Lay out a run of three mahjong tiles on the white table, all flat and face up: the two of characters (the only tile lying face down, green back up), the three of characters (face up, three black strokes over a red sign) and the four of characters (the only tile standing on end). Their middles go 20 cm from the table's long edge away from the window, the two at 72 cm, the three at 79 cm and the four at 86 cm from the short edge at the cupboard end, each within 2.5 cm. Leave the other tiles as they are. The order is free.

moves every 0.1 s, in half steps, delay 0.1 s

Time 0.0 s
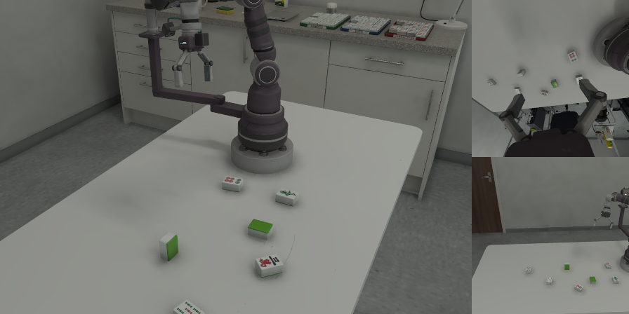C529 R476591486505597477554517582092e506549523

hold
R505506487494490499500
R512516468488474497474
R522530441476454498500
R532544417464436498500
R540554398458426501500
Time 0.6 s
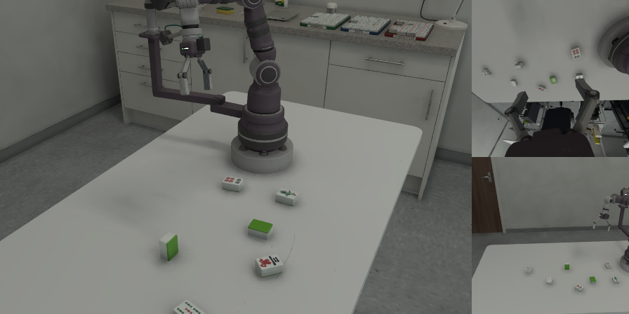C529 R479593480511595471542522588079e506549522

R545560390453420505500
R547566386452418512500
R550570386451420518500
R552574385451422525500
R556576387452422532500
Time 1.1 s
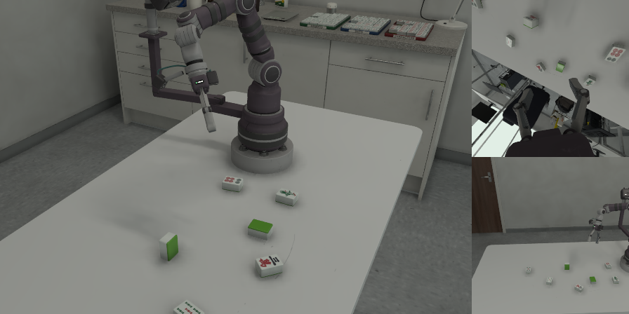C529 R487605459527584453492550586066e501552516

R558580391453424538500
R559584393453424545500
R561588399457424551500
R562592404457424558500
R563594411459424567500
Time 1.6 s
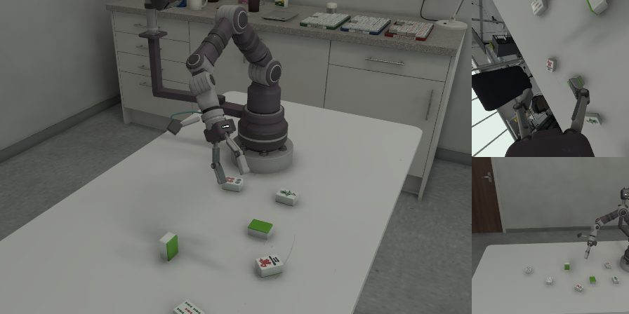C529 R498621438532577444440562551066e497560503

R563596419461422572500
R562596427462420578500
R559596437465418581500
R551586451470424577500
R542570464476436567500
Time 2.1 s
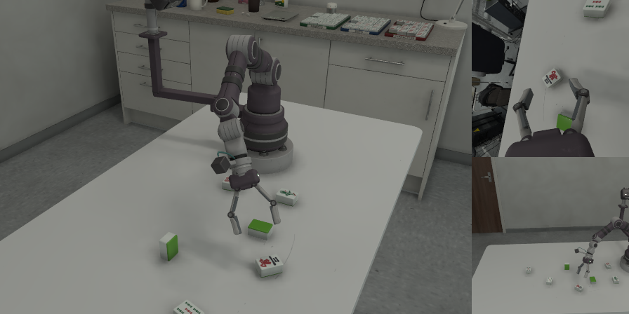C529 R510640423525576441404528495066e502572488

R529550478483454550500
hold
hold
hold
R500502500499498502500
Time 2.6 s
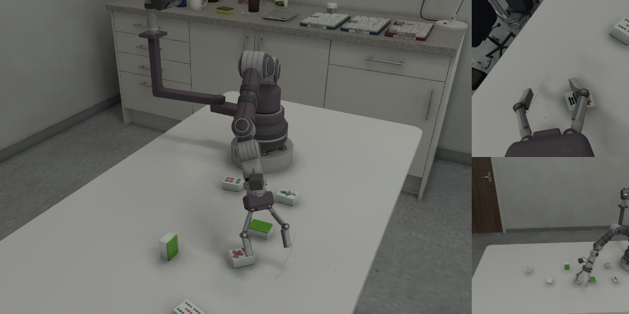C529 R514648419520577439405500470066e508579482

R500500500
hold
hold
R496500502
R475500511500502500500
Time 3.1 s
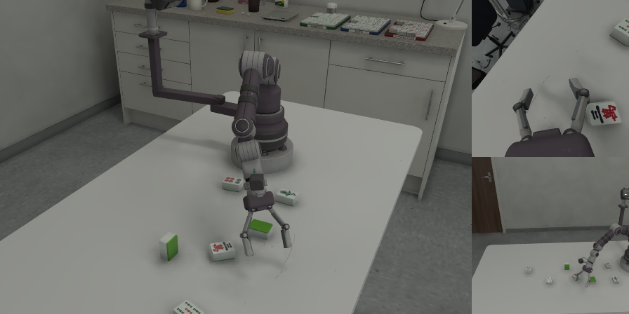C529 R514648419520577439405500469066e508579482

R449500524500504500500
R414500541500506500500
R392500551501508498500
R392500551
R411502543501506498500
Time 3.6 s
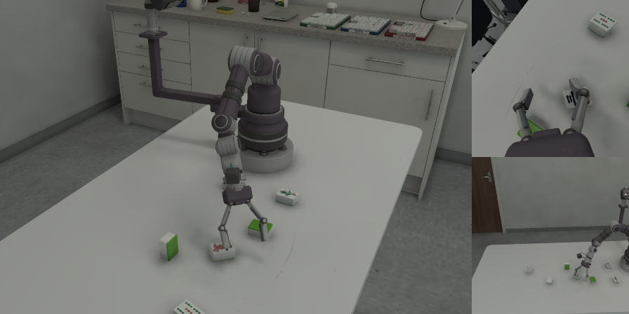C529 R501648425518577438404500472066e503577484

R442502529500504500500
hold
R487500506
hold
hold
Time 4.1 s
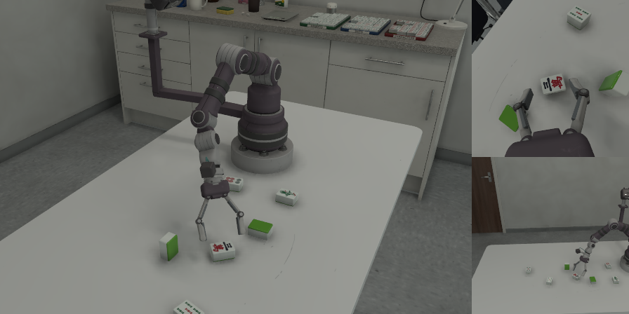C529 R492648430517577438403500474066e497577487

hold
R498516492
R499532486500500500483
R497538485
R498532487
R498522492
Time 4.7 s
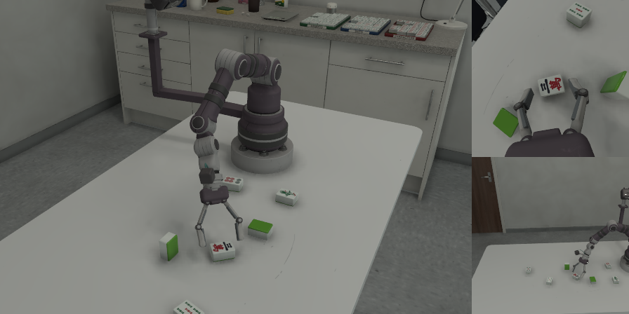C529 R492651428517577438403500474062e496580486

R500512496
hold
R501502498500498500460
R500500500500498500460
R500500500500500500460
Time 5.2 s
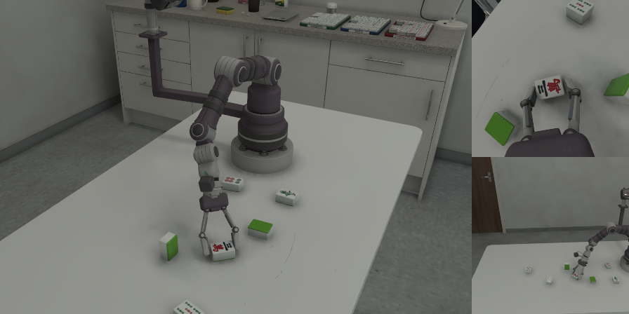C529 R492654427517577438403500474049e496583485

hold
R500500500500500500460
R500500500500500500490
R500496500500500500490
R500478500500500500490
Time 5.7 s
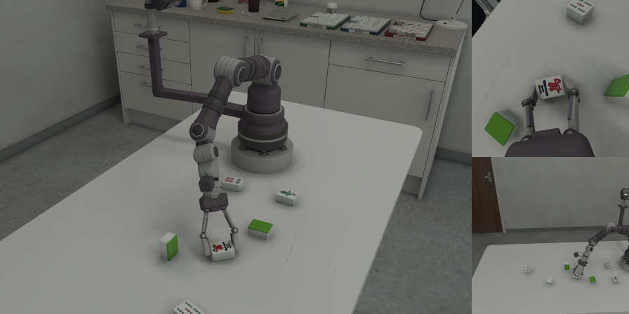C529 R492654427517577438404500474045e496583485

R500460500
R500462500
hold
hold
hold
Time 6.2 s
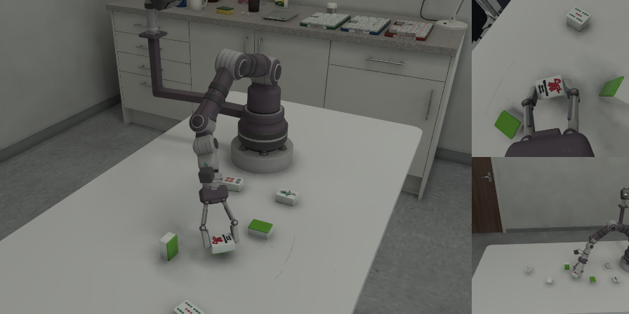C529 R491649427517577438404500474045e496579486

hold
hold
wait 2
R480490514502508501500
R457482531504520500500
R425478554506534501500
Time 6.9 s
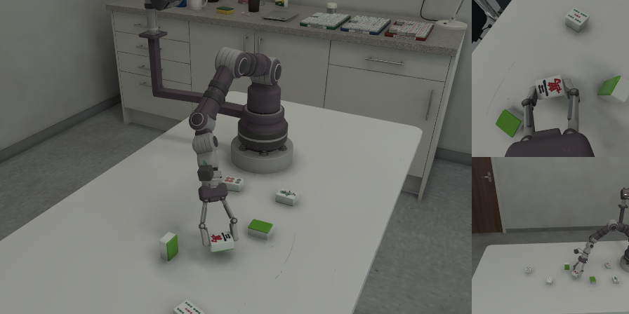C529 R490648428516577438403500475045e496579487

R402482570506546501500
R386488582506554501500
R380492588506558501500
R376498590502560501500
R376504590499560502500
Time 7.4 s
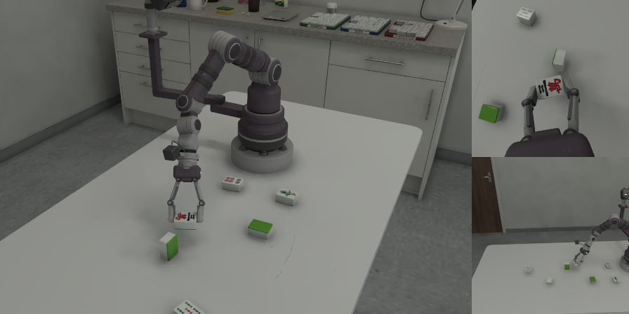C529 R471645442496579439400500507045e493572493

R377514589496558502500
R385522584494556503500
R407534569494544503500
R434542550495532501500
R462540529497518501500
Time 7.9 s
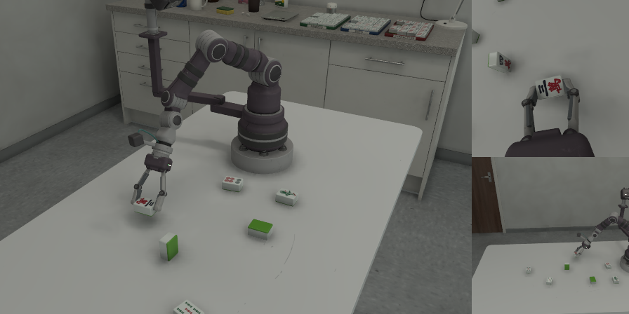C529 R449649458474577442409500541045e486573498

R482534515500510500517
R493522505500504500500
hold
hold
R500502500
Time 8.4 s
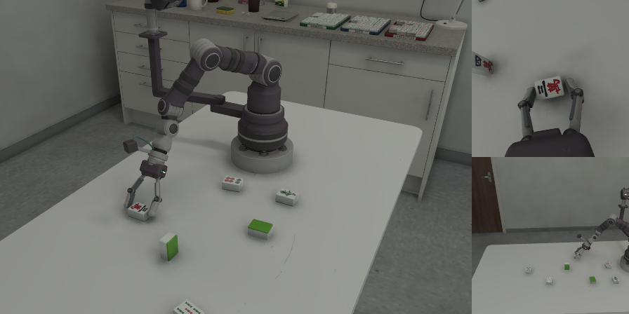C529 R446654461470577443412500547058e482578499

hold
hold
hold
R501480498
R505460496500500500480
R520434477
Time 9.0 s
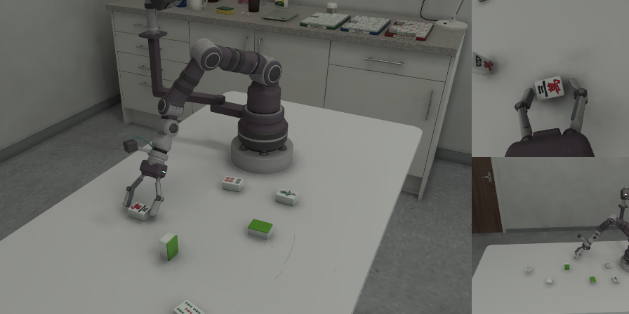C529 R446653460470577443412500547062e482578499

R540420451500502500500
R562428420
R581450399500504500500
R590474388500504500500
R592492384500504500500
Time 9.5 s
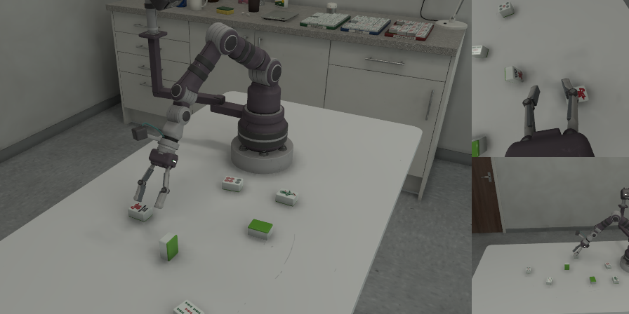C529 R455641448469577444412500548042e491569497

R580504401500504500500
R565510422
R541510452
R521506475498502499500
hold
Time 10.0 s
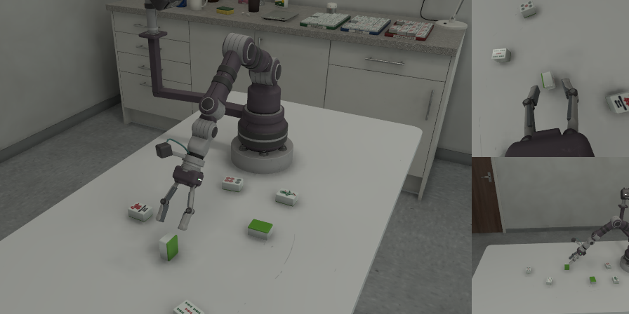C529 R468641432468577445413500550042e500572489

hold
hold
hold
R497518494
R492536486
R489548480
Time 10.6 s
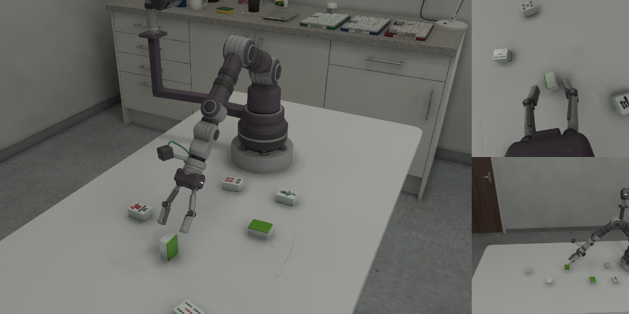C529 R469643431468577445414500551042e501573488

R487550479500500500483
R489542482
R494532487
hold
R498510496
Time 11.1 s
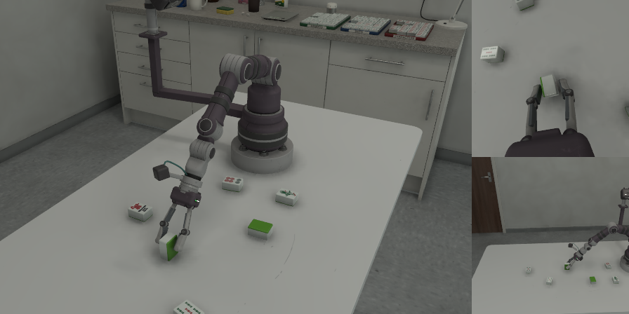C529 R467651427468577445414500550028e499581484

hold
R498502499499500502475
R500500500
hold
hold
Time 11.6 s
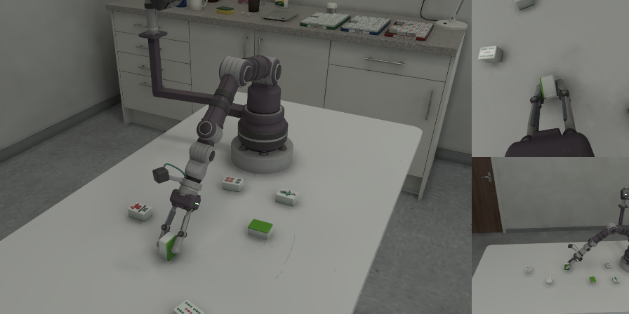C529 R466652427467576444414500551021e498583484

R500496500
R500478500
R500462500
R500462500
hold
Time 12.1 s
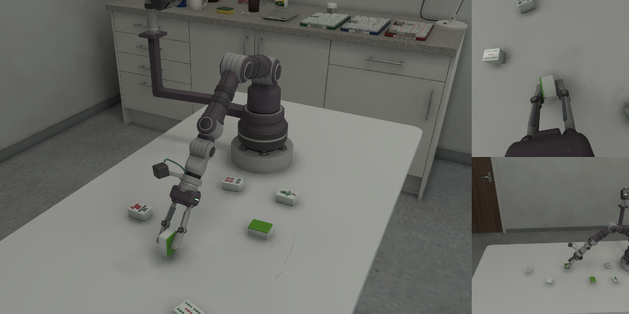C529 R466648427467576444414500551021e499581485

hold
hold
R500498500
hold
R503498502501502498500
R520494509501516498500
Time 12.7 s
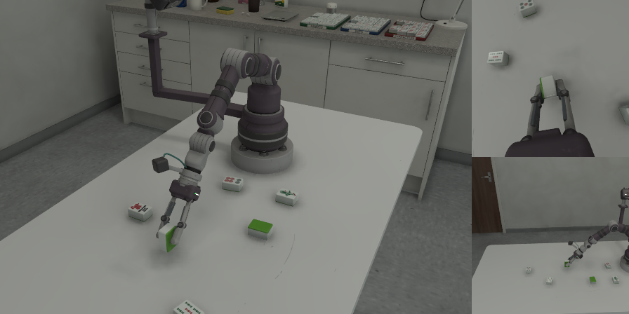C529 R466646427467576444414500551021e499579485

R544490520504534498500
R572494532504554498500
R591504543503568499500
R587518541499566502500
R571530534498554503500
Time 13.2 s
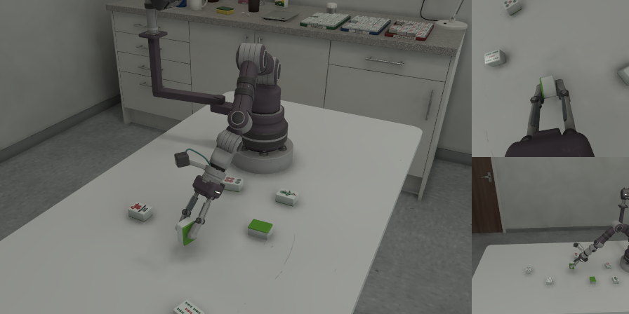C529 R477646432454578457431500573021e507575484

R543534522498534503500
R523532513499518502535
R510522506
hold
hold
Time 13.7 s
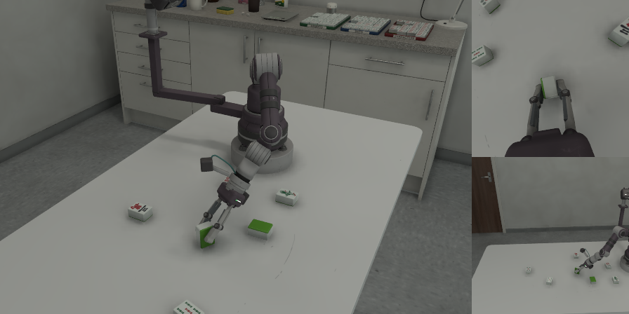C529 R484651436445577466447500585027e515579481

R500502500
hold
hold
hold
hold
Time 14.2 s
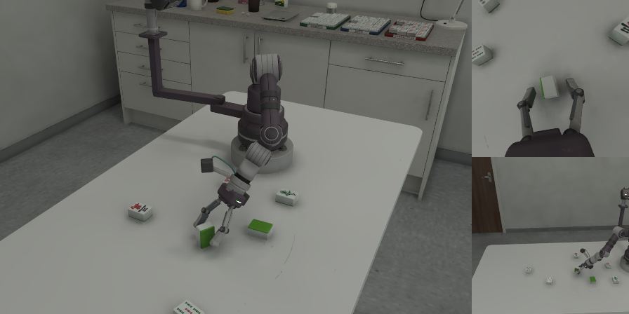C529 R484651436446577466447500585056e515580481

hold
R500500500506484494500
R497500501512464491500
R496498502518440485500
R496498502519420483500
R495496504514408483500
R494496503509402484500
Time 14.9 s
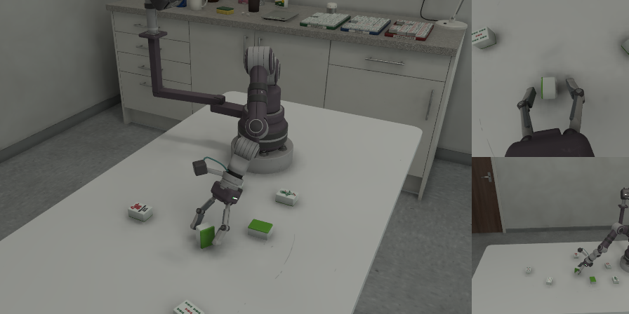C529 R484652436460583460427498568056e510576483

R495496504501400487500
R495498504493398489500
R494498503484398491500
R495498501476400493500
R496500502468404495500
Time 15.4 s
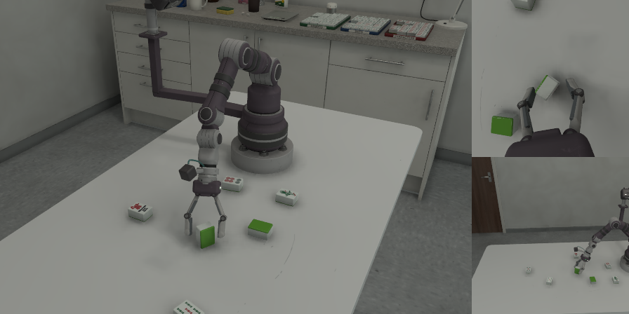C529 R483652437499585448401505509056e497575488

R496500502464410498500
R498500503466426499500
R498500503469444501500
R498500503479466500500
hold
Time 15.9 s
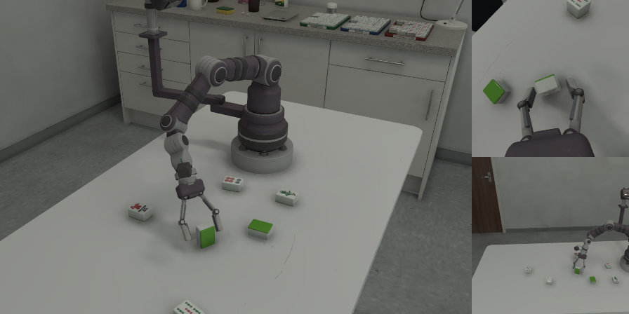C529 R482652437533574441411502454056e485586492

hold
hold
hold
hold
R500500500500500500460
R500500500500500500460
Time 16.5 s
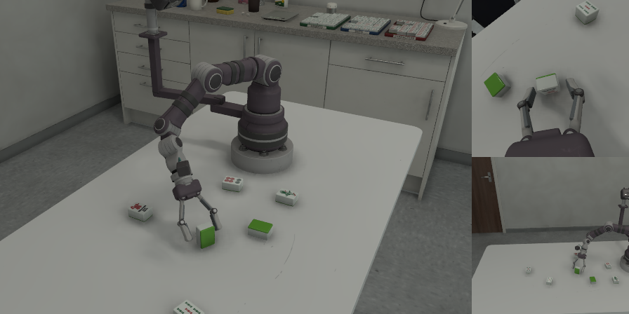C529 R482652437538571440415500447056e483589493

R500500500500500500460
R500500500500500500460
R500500500500500500460
R500500500500500500466
hold
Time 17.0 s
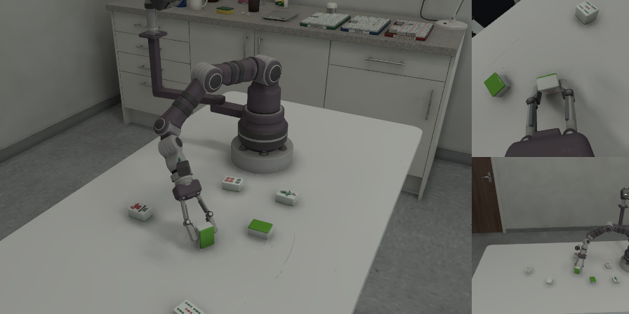C529 R482652437538571440415500447032e483589493

hold
R501490498
R501468498
R501460498
R502468501
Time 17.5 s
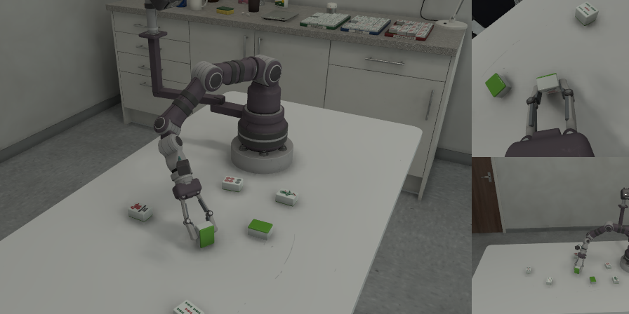C529 R482650437538571440415500447032e483588493

hold
hold
hold
hold
R487492502492496518500
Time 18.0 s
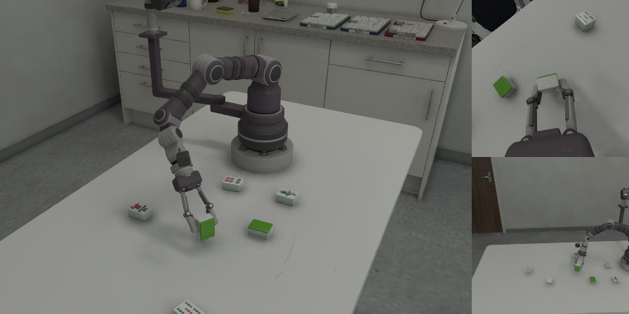C529 R482646437538571440415500447032e484585494

R474488506484490539500
R455484511476482569500
R441486514472476592500
R430488517477470609500
R424492516485468618500e551466479
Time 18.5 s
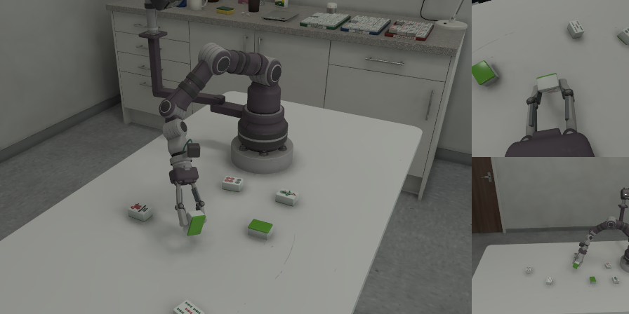C529 R475644439518573434427464442032e487579493

R421494517497464621500
R419498516511462622500
R417498517523460620500
R415502516537460616500
R413506515552458611500
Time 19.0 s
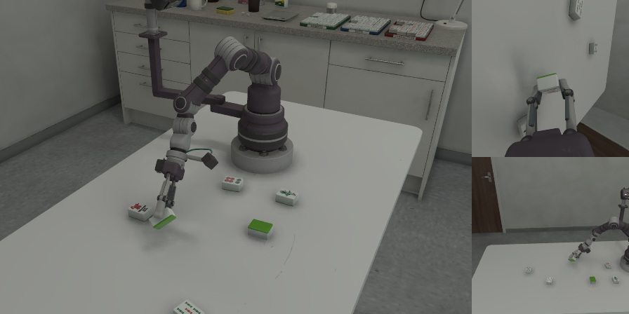C529 R460644442476572434489431428032e496574489

R411510514563458603500
R412516512574458591500
R416524509577460579500
R433536508567468559500
R453544505550478538500
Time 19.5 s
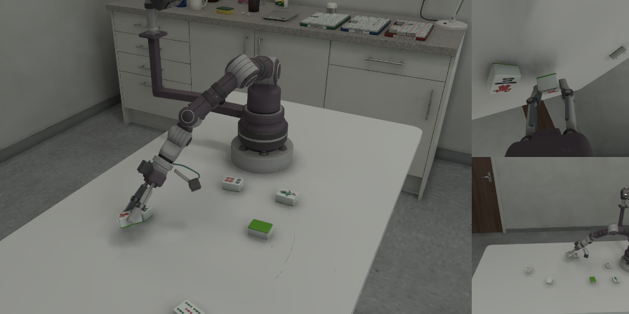C529 R443647444446571454545479413032e502582483

R475544504530486520500
R486536504516494509517
R495524501
hold
hold
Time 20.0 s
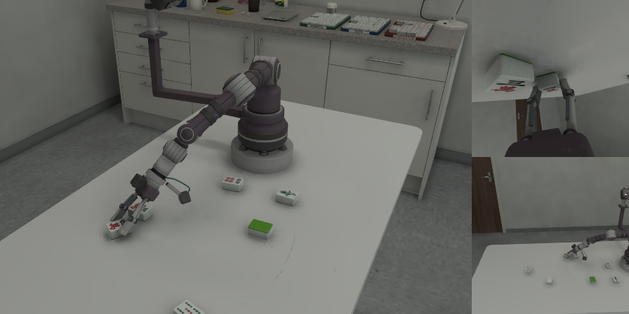C529 R438653445440571462553500415037e501592481

hold
hold
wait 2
R502480501500500500517
R511460502500498500500
R541440501501490498500
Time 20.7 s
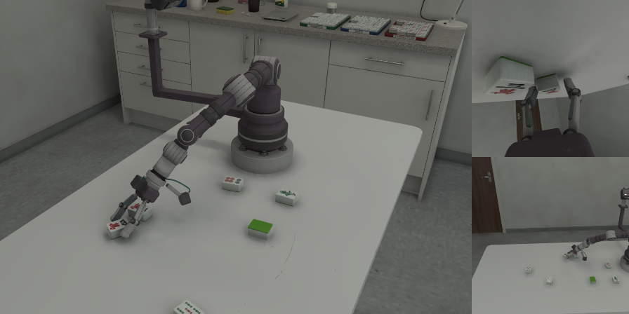C529 R438653445440571463553500415049e501592481

R577434503502482497500
R613446505504474498500
R638464505505470496500
R653482507502466497500
R657494507502466497500
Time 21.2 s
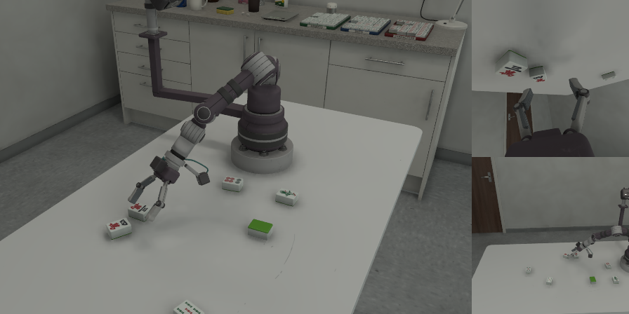C529 R453643445445572457562501422066e512579482

R659504508502464497500
R659508508501464498500
R659512508500464500500
R659516508500464500500e573484537
R656520509497464501500e561488535
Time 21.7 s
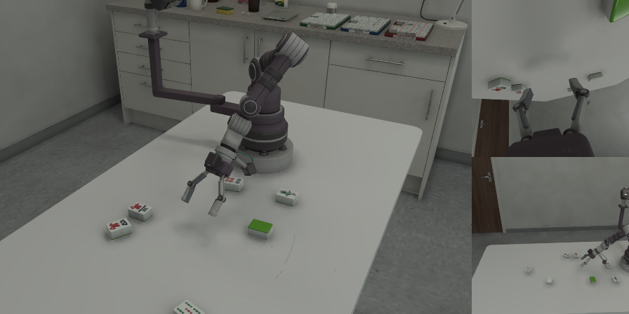C529 R483642446457573446578500438066e530571487

R650524508497464501500e546494529
R628526507496470502500e536502518
R599526504497476501500e526510508
R563518504497486501500e515510502
Re507506500
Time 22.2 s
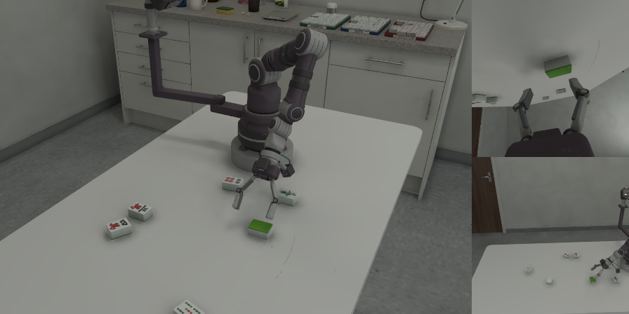C529 R510647448469571437590500456066e539570492

R513504501
hold
hold
hold
R496516491
R493532484500500500483e489528475
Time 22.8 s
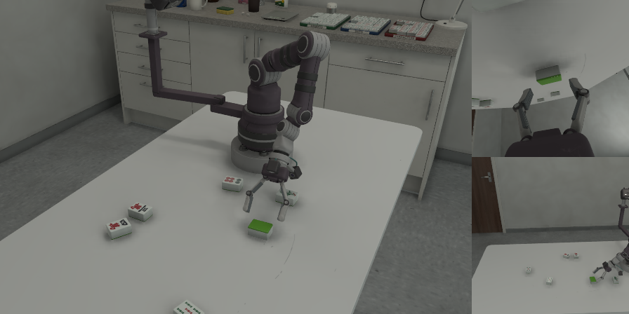C529 R514648448471571436591500459066e540571492

R492538482
R493534484
R496522491
R499512495
hold
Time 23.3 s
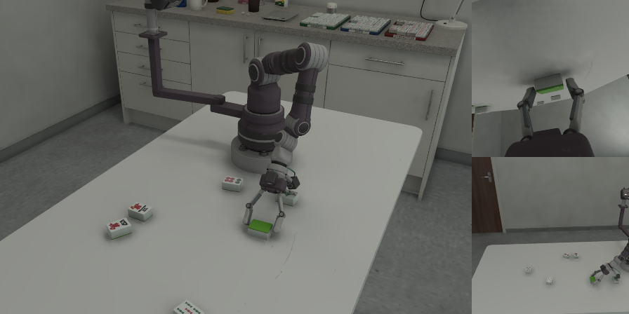C529 R513654445471571436591500459052e539576488

R501502498500498500460
R500500500500498500460
R500500500500500500460
R500500500500500500490
R500496500500500500490
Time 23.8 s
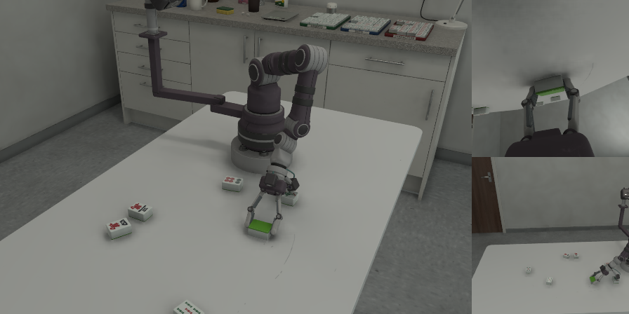C529 R513654445471571435591500459045e539577488

R500480500500500500490e486478504
R500462500e478460510
R500462500
hold
hold
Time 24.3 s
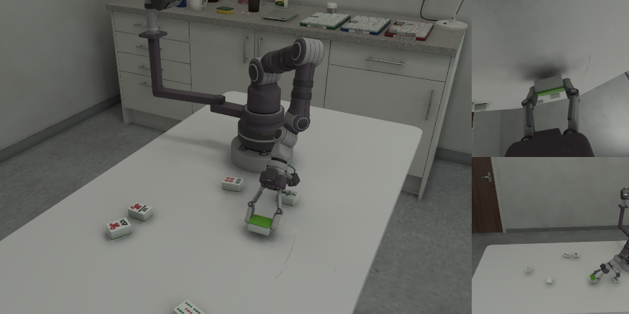C529 R513650445471571436591500459045e536573489

hold
hold
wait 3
R494490506502508480500
R486482513504518456500
R475478523509532429500
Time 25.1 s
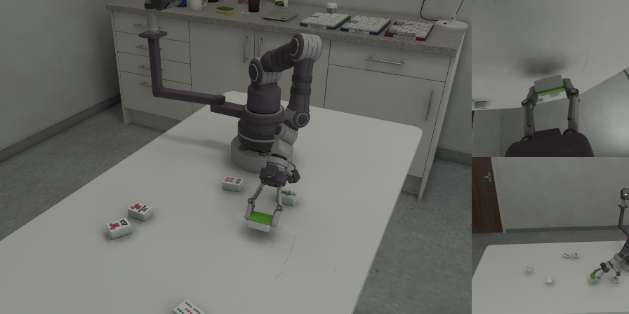C529 R513649445472571436591499458045e535571489

R469478530514544407500
R465480533520552394500
R464482535525558388500
R464486535532560389500
R463490536539560391500
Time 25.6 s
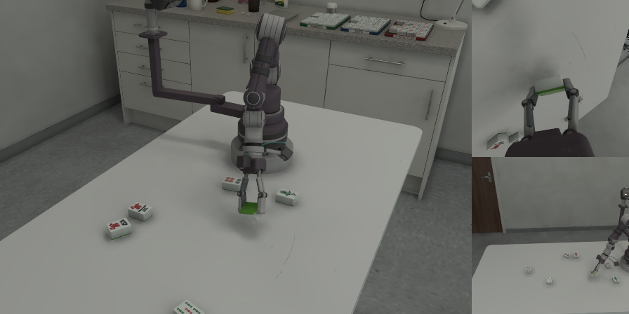C529 R507646451501586449561459433045e515562492

R463496536549560394500
R462502538556560398500
R461512540565558403500
R461520540567552412500
R468532532559540430500
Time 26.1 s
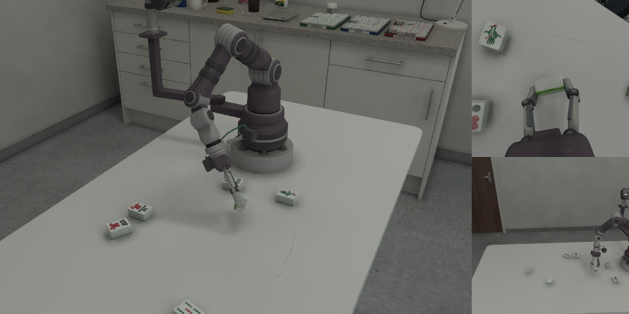C529 R500646457546582466495465407045e494570493

R474540524545530450500
R485540514529518470500
R492534507515510486517
R496522502
hold
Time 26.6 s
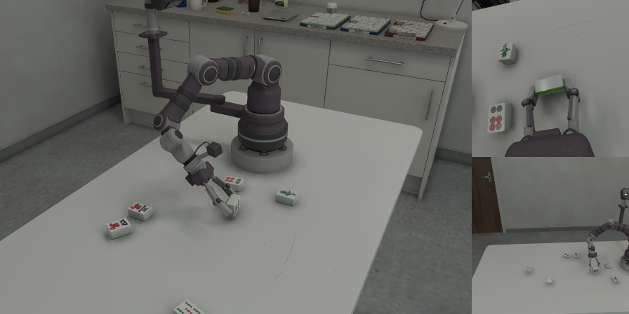C529 R495652462567571478470499405046e480587497

hold
hold
hold
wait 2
R503498499506500517500
R505498499514500536500
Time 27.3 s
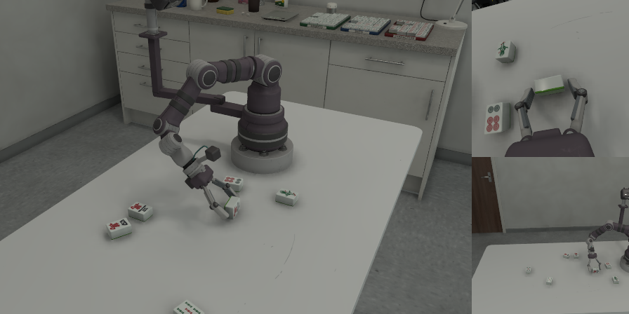C529 R495654462567571478469500405062e480589497

R506496497523500560500
R506496497529502574500
R506494497531502587500
R505494499531502591500
R508494498531502594500
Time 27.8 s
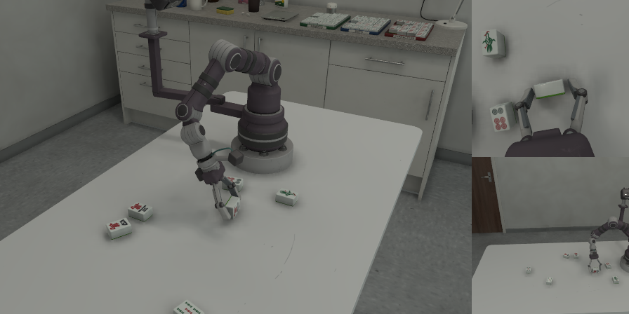C529 R496654462537592490468503405062e496574489

R508496498531500594500
R509498496531502594500
R509500496530502593500
R510500494528502592500
R510502494526500587500
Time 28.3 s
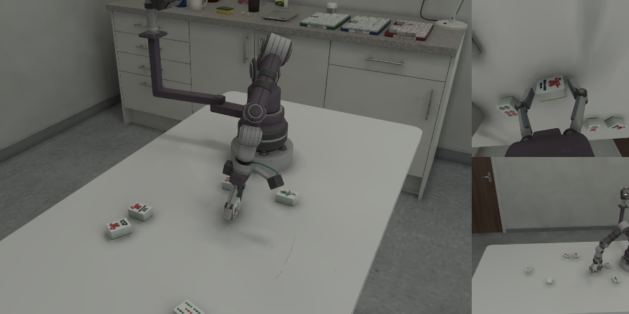C529 R498653462476596512465503406062e522572485

R509502496523500573500
R508502498516500556500
R507502500511500534500
hold
hold
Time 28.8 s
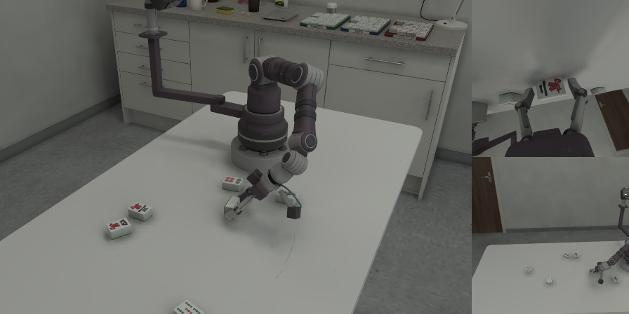C529 R499654461436573525464500407062e538587484

hold
hold
hold
R500500500500500500460
R500500500500500500460
R500500500500500500460
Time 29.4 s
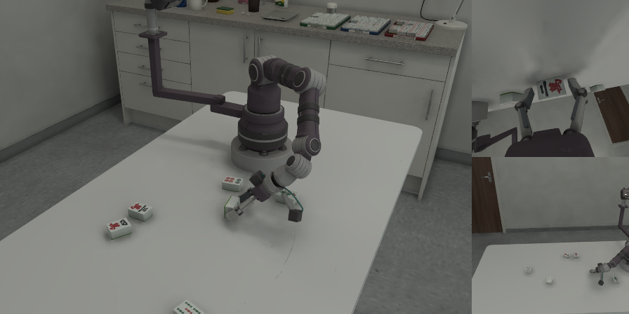C529 R500654461434571525464500407062e538589484

R500500500500500500460
R500500500500500500460
R500500500500500500460
R500500500500500500490
R500500500500500500490
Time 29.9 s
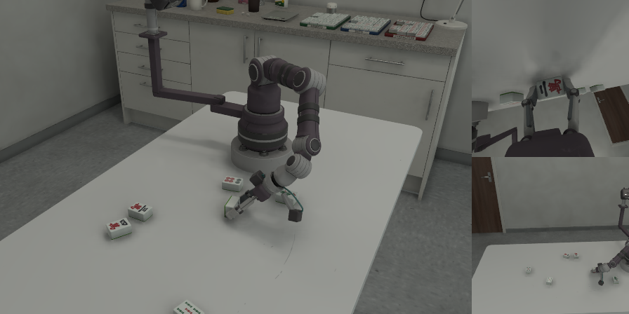C529 R500654461434571525464500407045e538589484

R498488499500500500490
R498468499
R498460499
hold
R499484502
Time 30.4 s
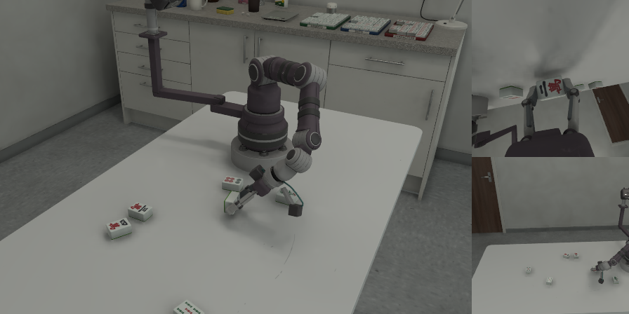C529 R499650461434571525465500407045e539586484

hold
hold
hold
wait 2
R488488505484508500500
R472476509463518500500
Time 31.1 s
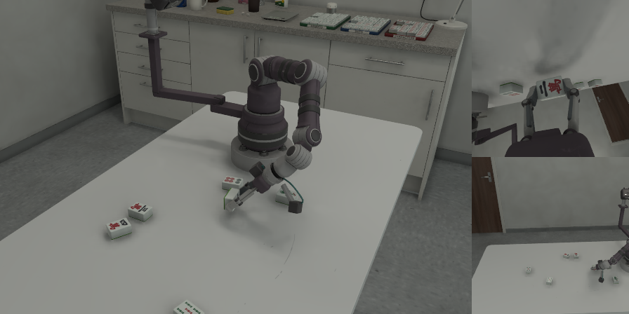C529 R499648461434571525464500407045e539585485

R450470515435532497500
R434470522415544495500
R421476529402554490500
R416480530396560484500
R414486534396562477500
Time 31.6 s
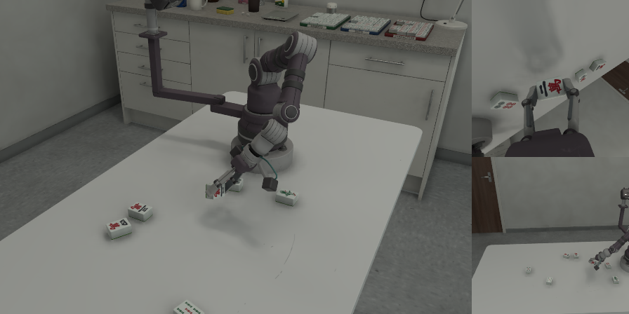C529 R488643464441580504442461428045e533571488

R414490534397564471500
R415496532398564464500
R413500531399564458500
R413504531402564453500
R411508530405564448500
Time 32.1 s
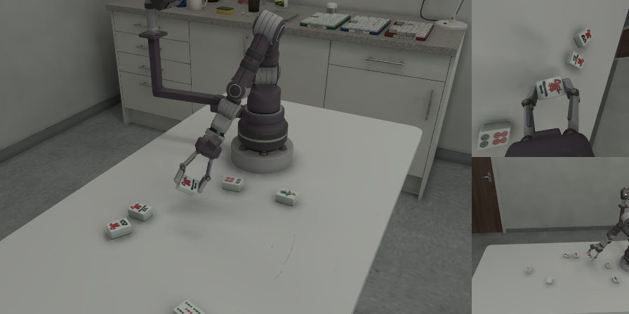C529 R471643470455584470414450492045e516561493

R410516529409562445500
R413526526416556445500
R431538523435542456500
R454546515455528470500
R476544509
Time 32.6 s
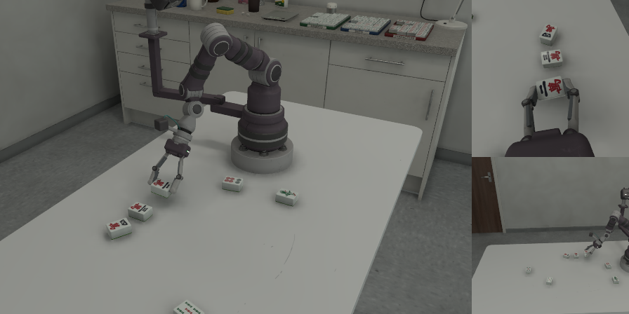C529 R456648475466573441410492543045e488570499

R491536504489508491517
hold
R500512500
R500506500500500500500
hold
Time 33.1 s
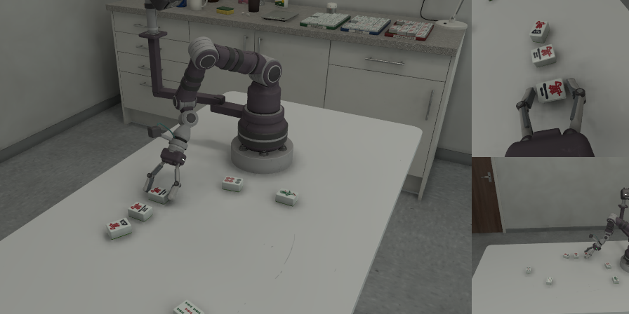C529 R454654476467571437412500547062e481578501

hold
R500500500
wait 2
R502482501
R501462503500500500530
R504430509
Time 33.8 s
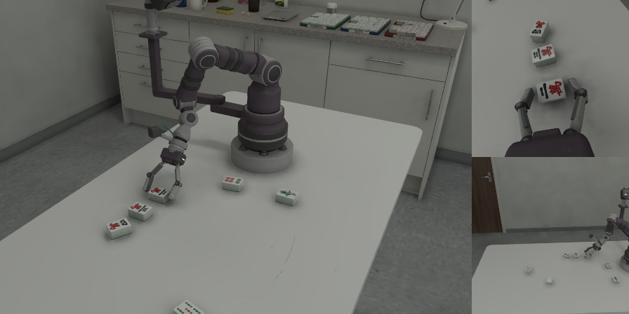C529 R454653476467571438412500547062e481578501

R509408517
R512402523
R514414524
R511442518
R508468509
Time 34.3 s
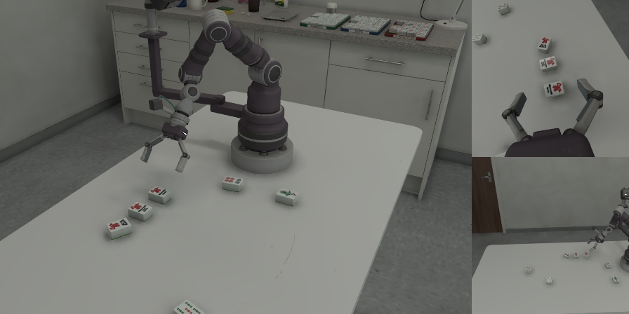C529 R456637480466571438412500547091e488564506

hold
hold
hold
hold
hold
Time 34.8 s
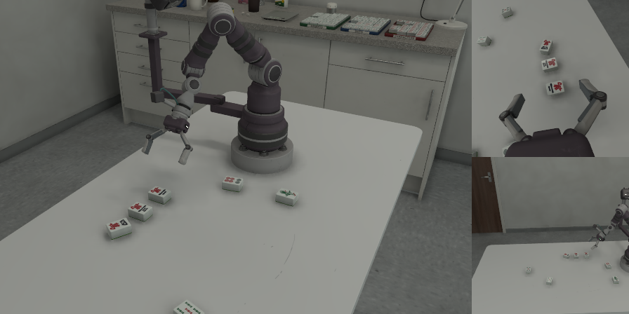C529 R457634481467571438412500547092e491561508

hold
hold
hold
hold
hold
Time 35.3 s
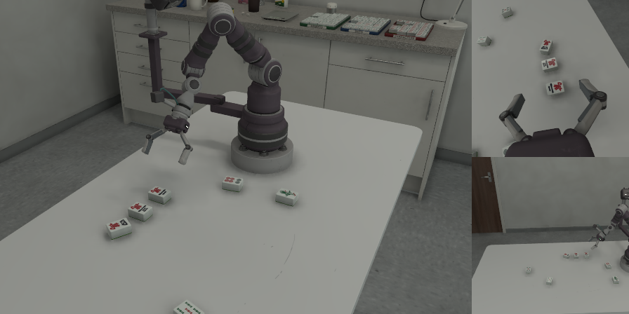C529 R457634481467571438412500547092e491561508

done
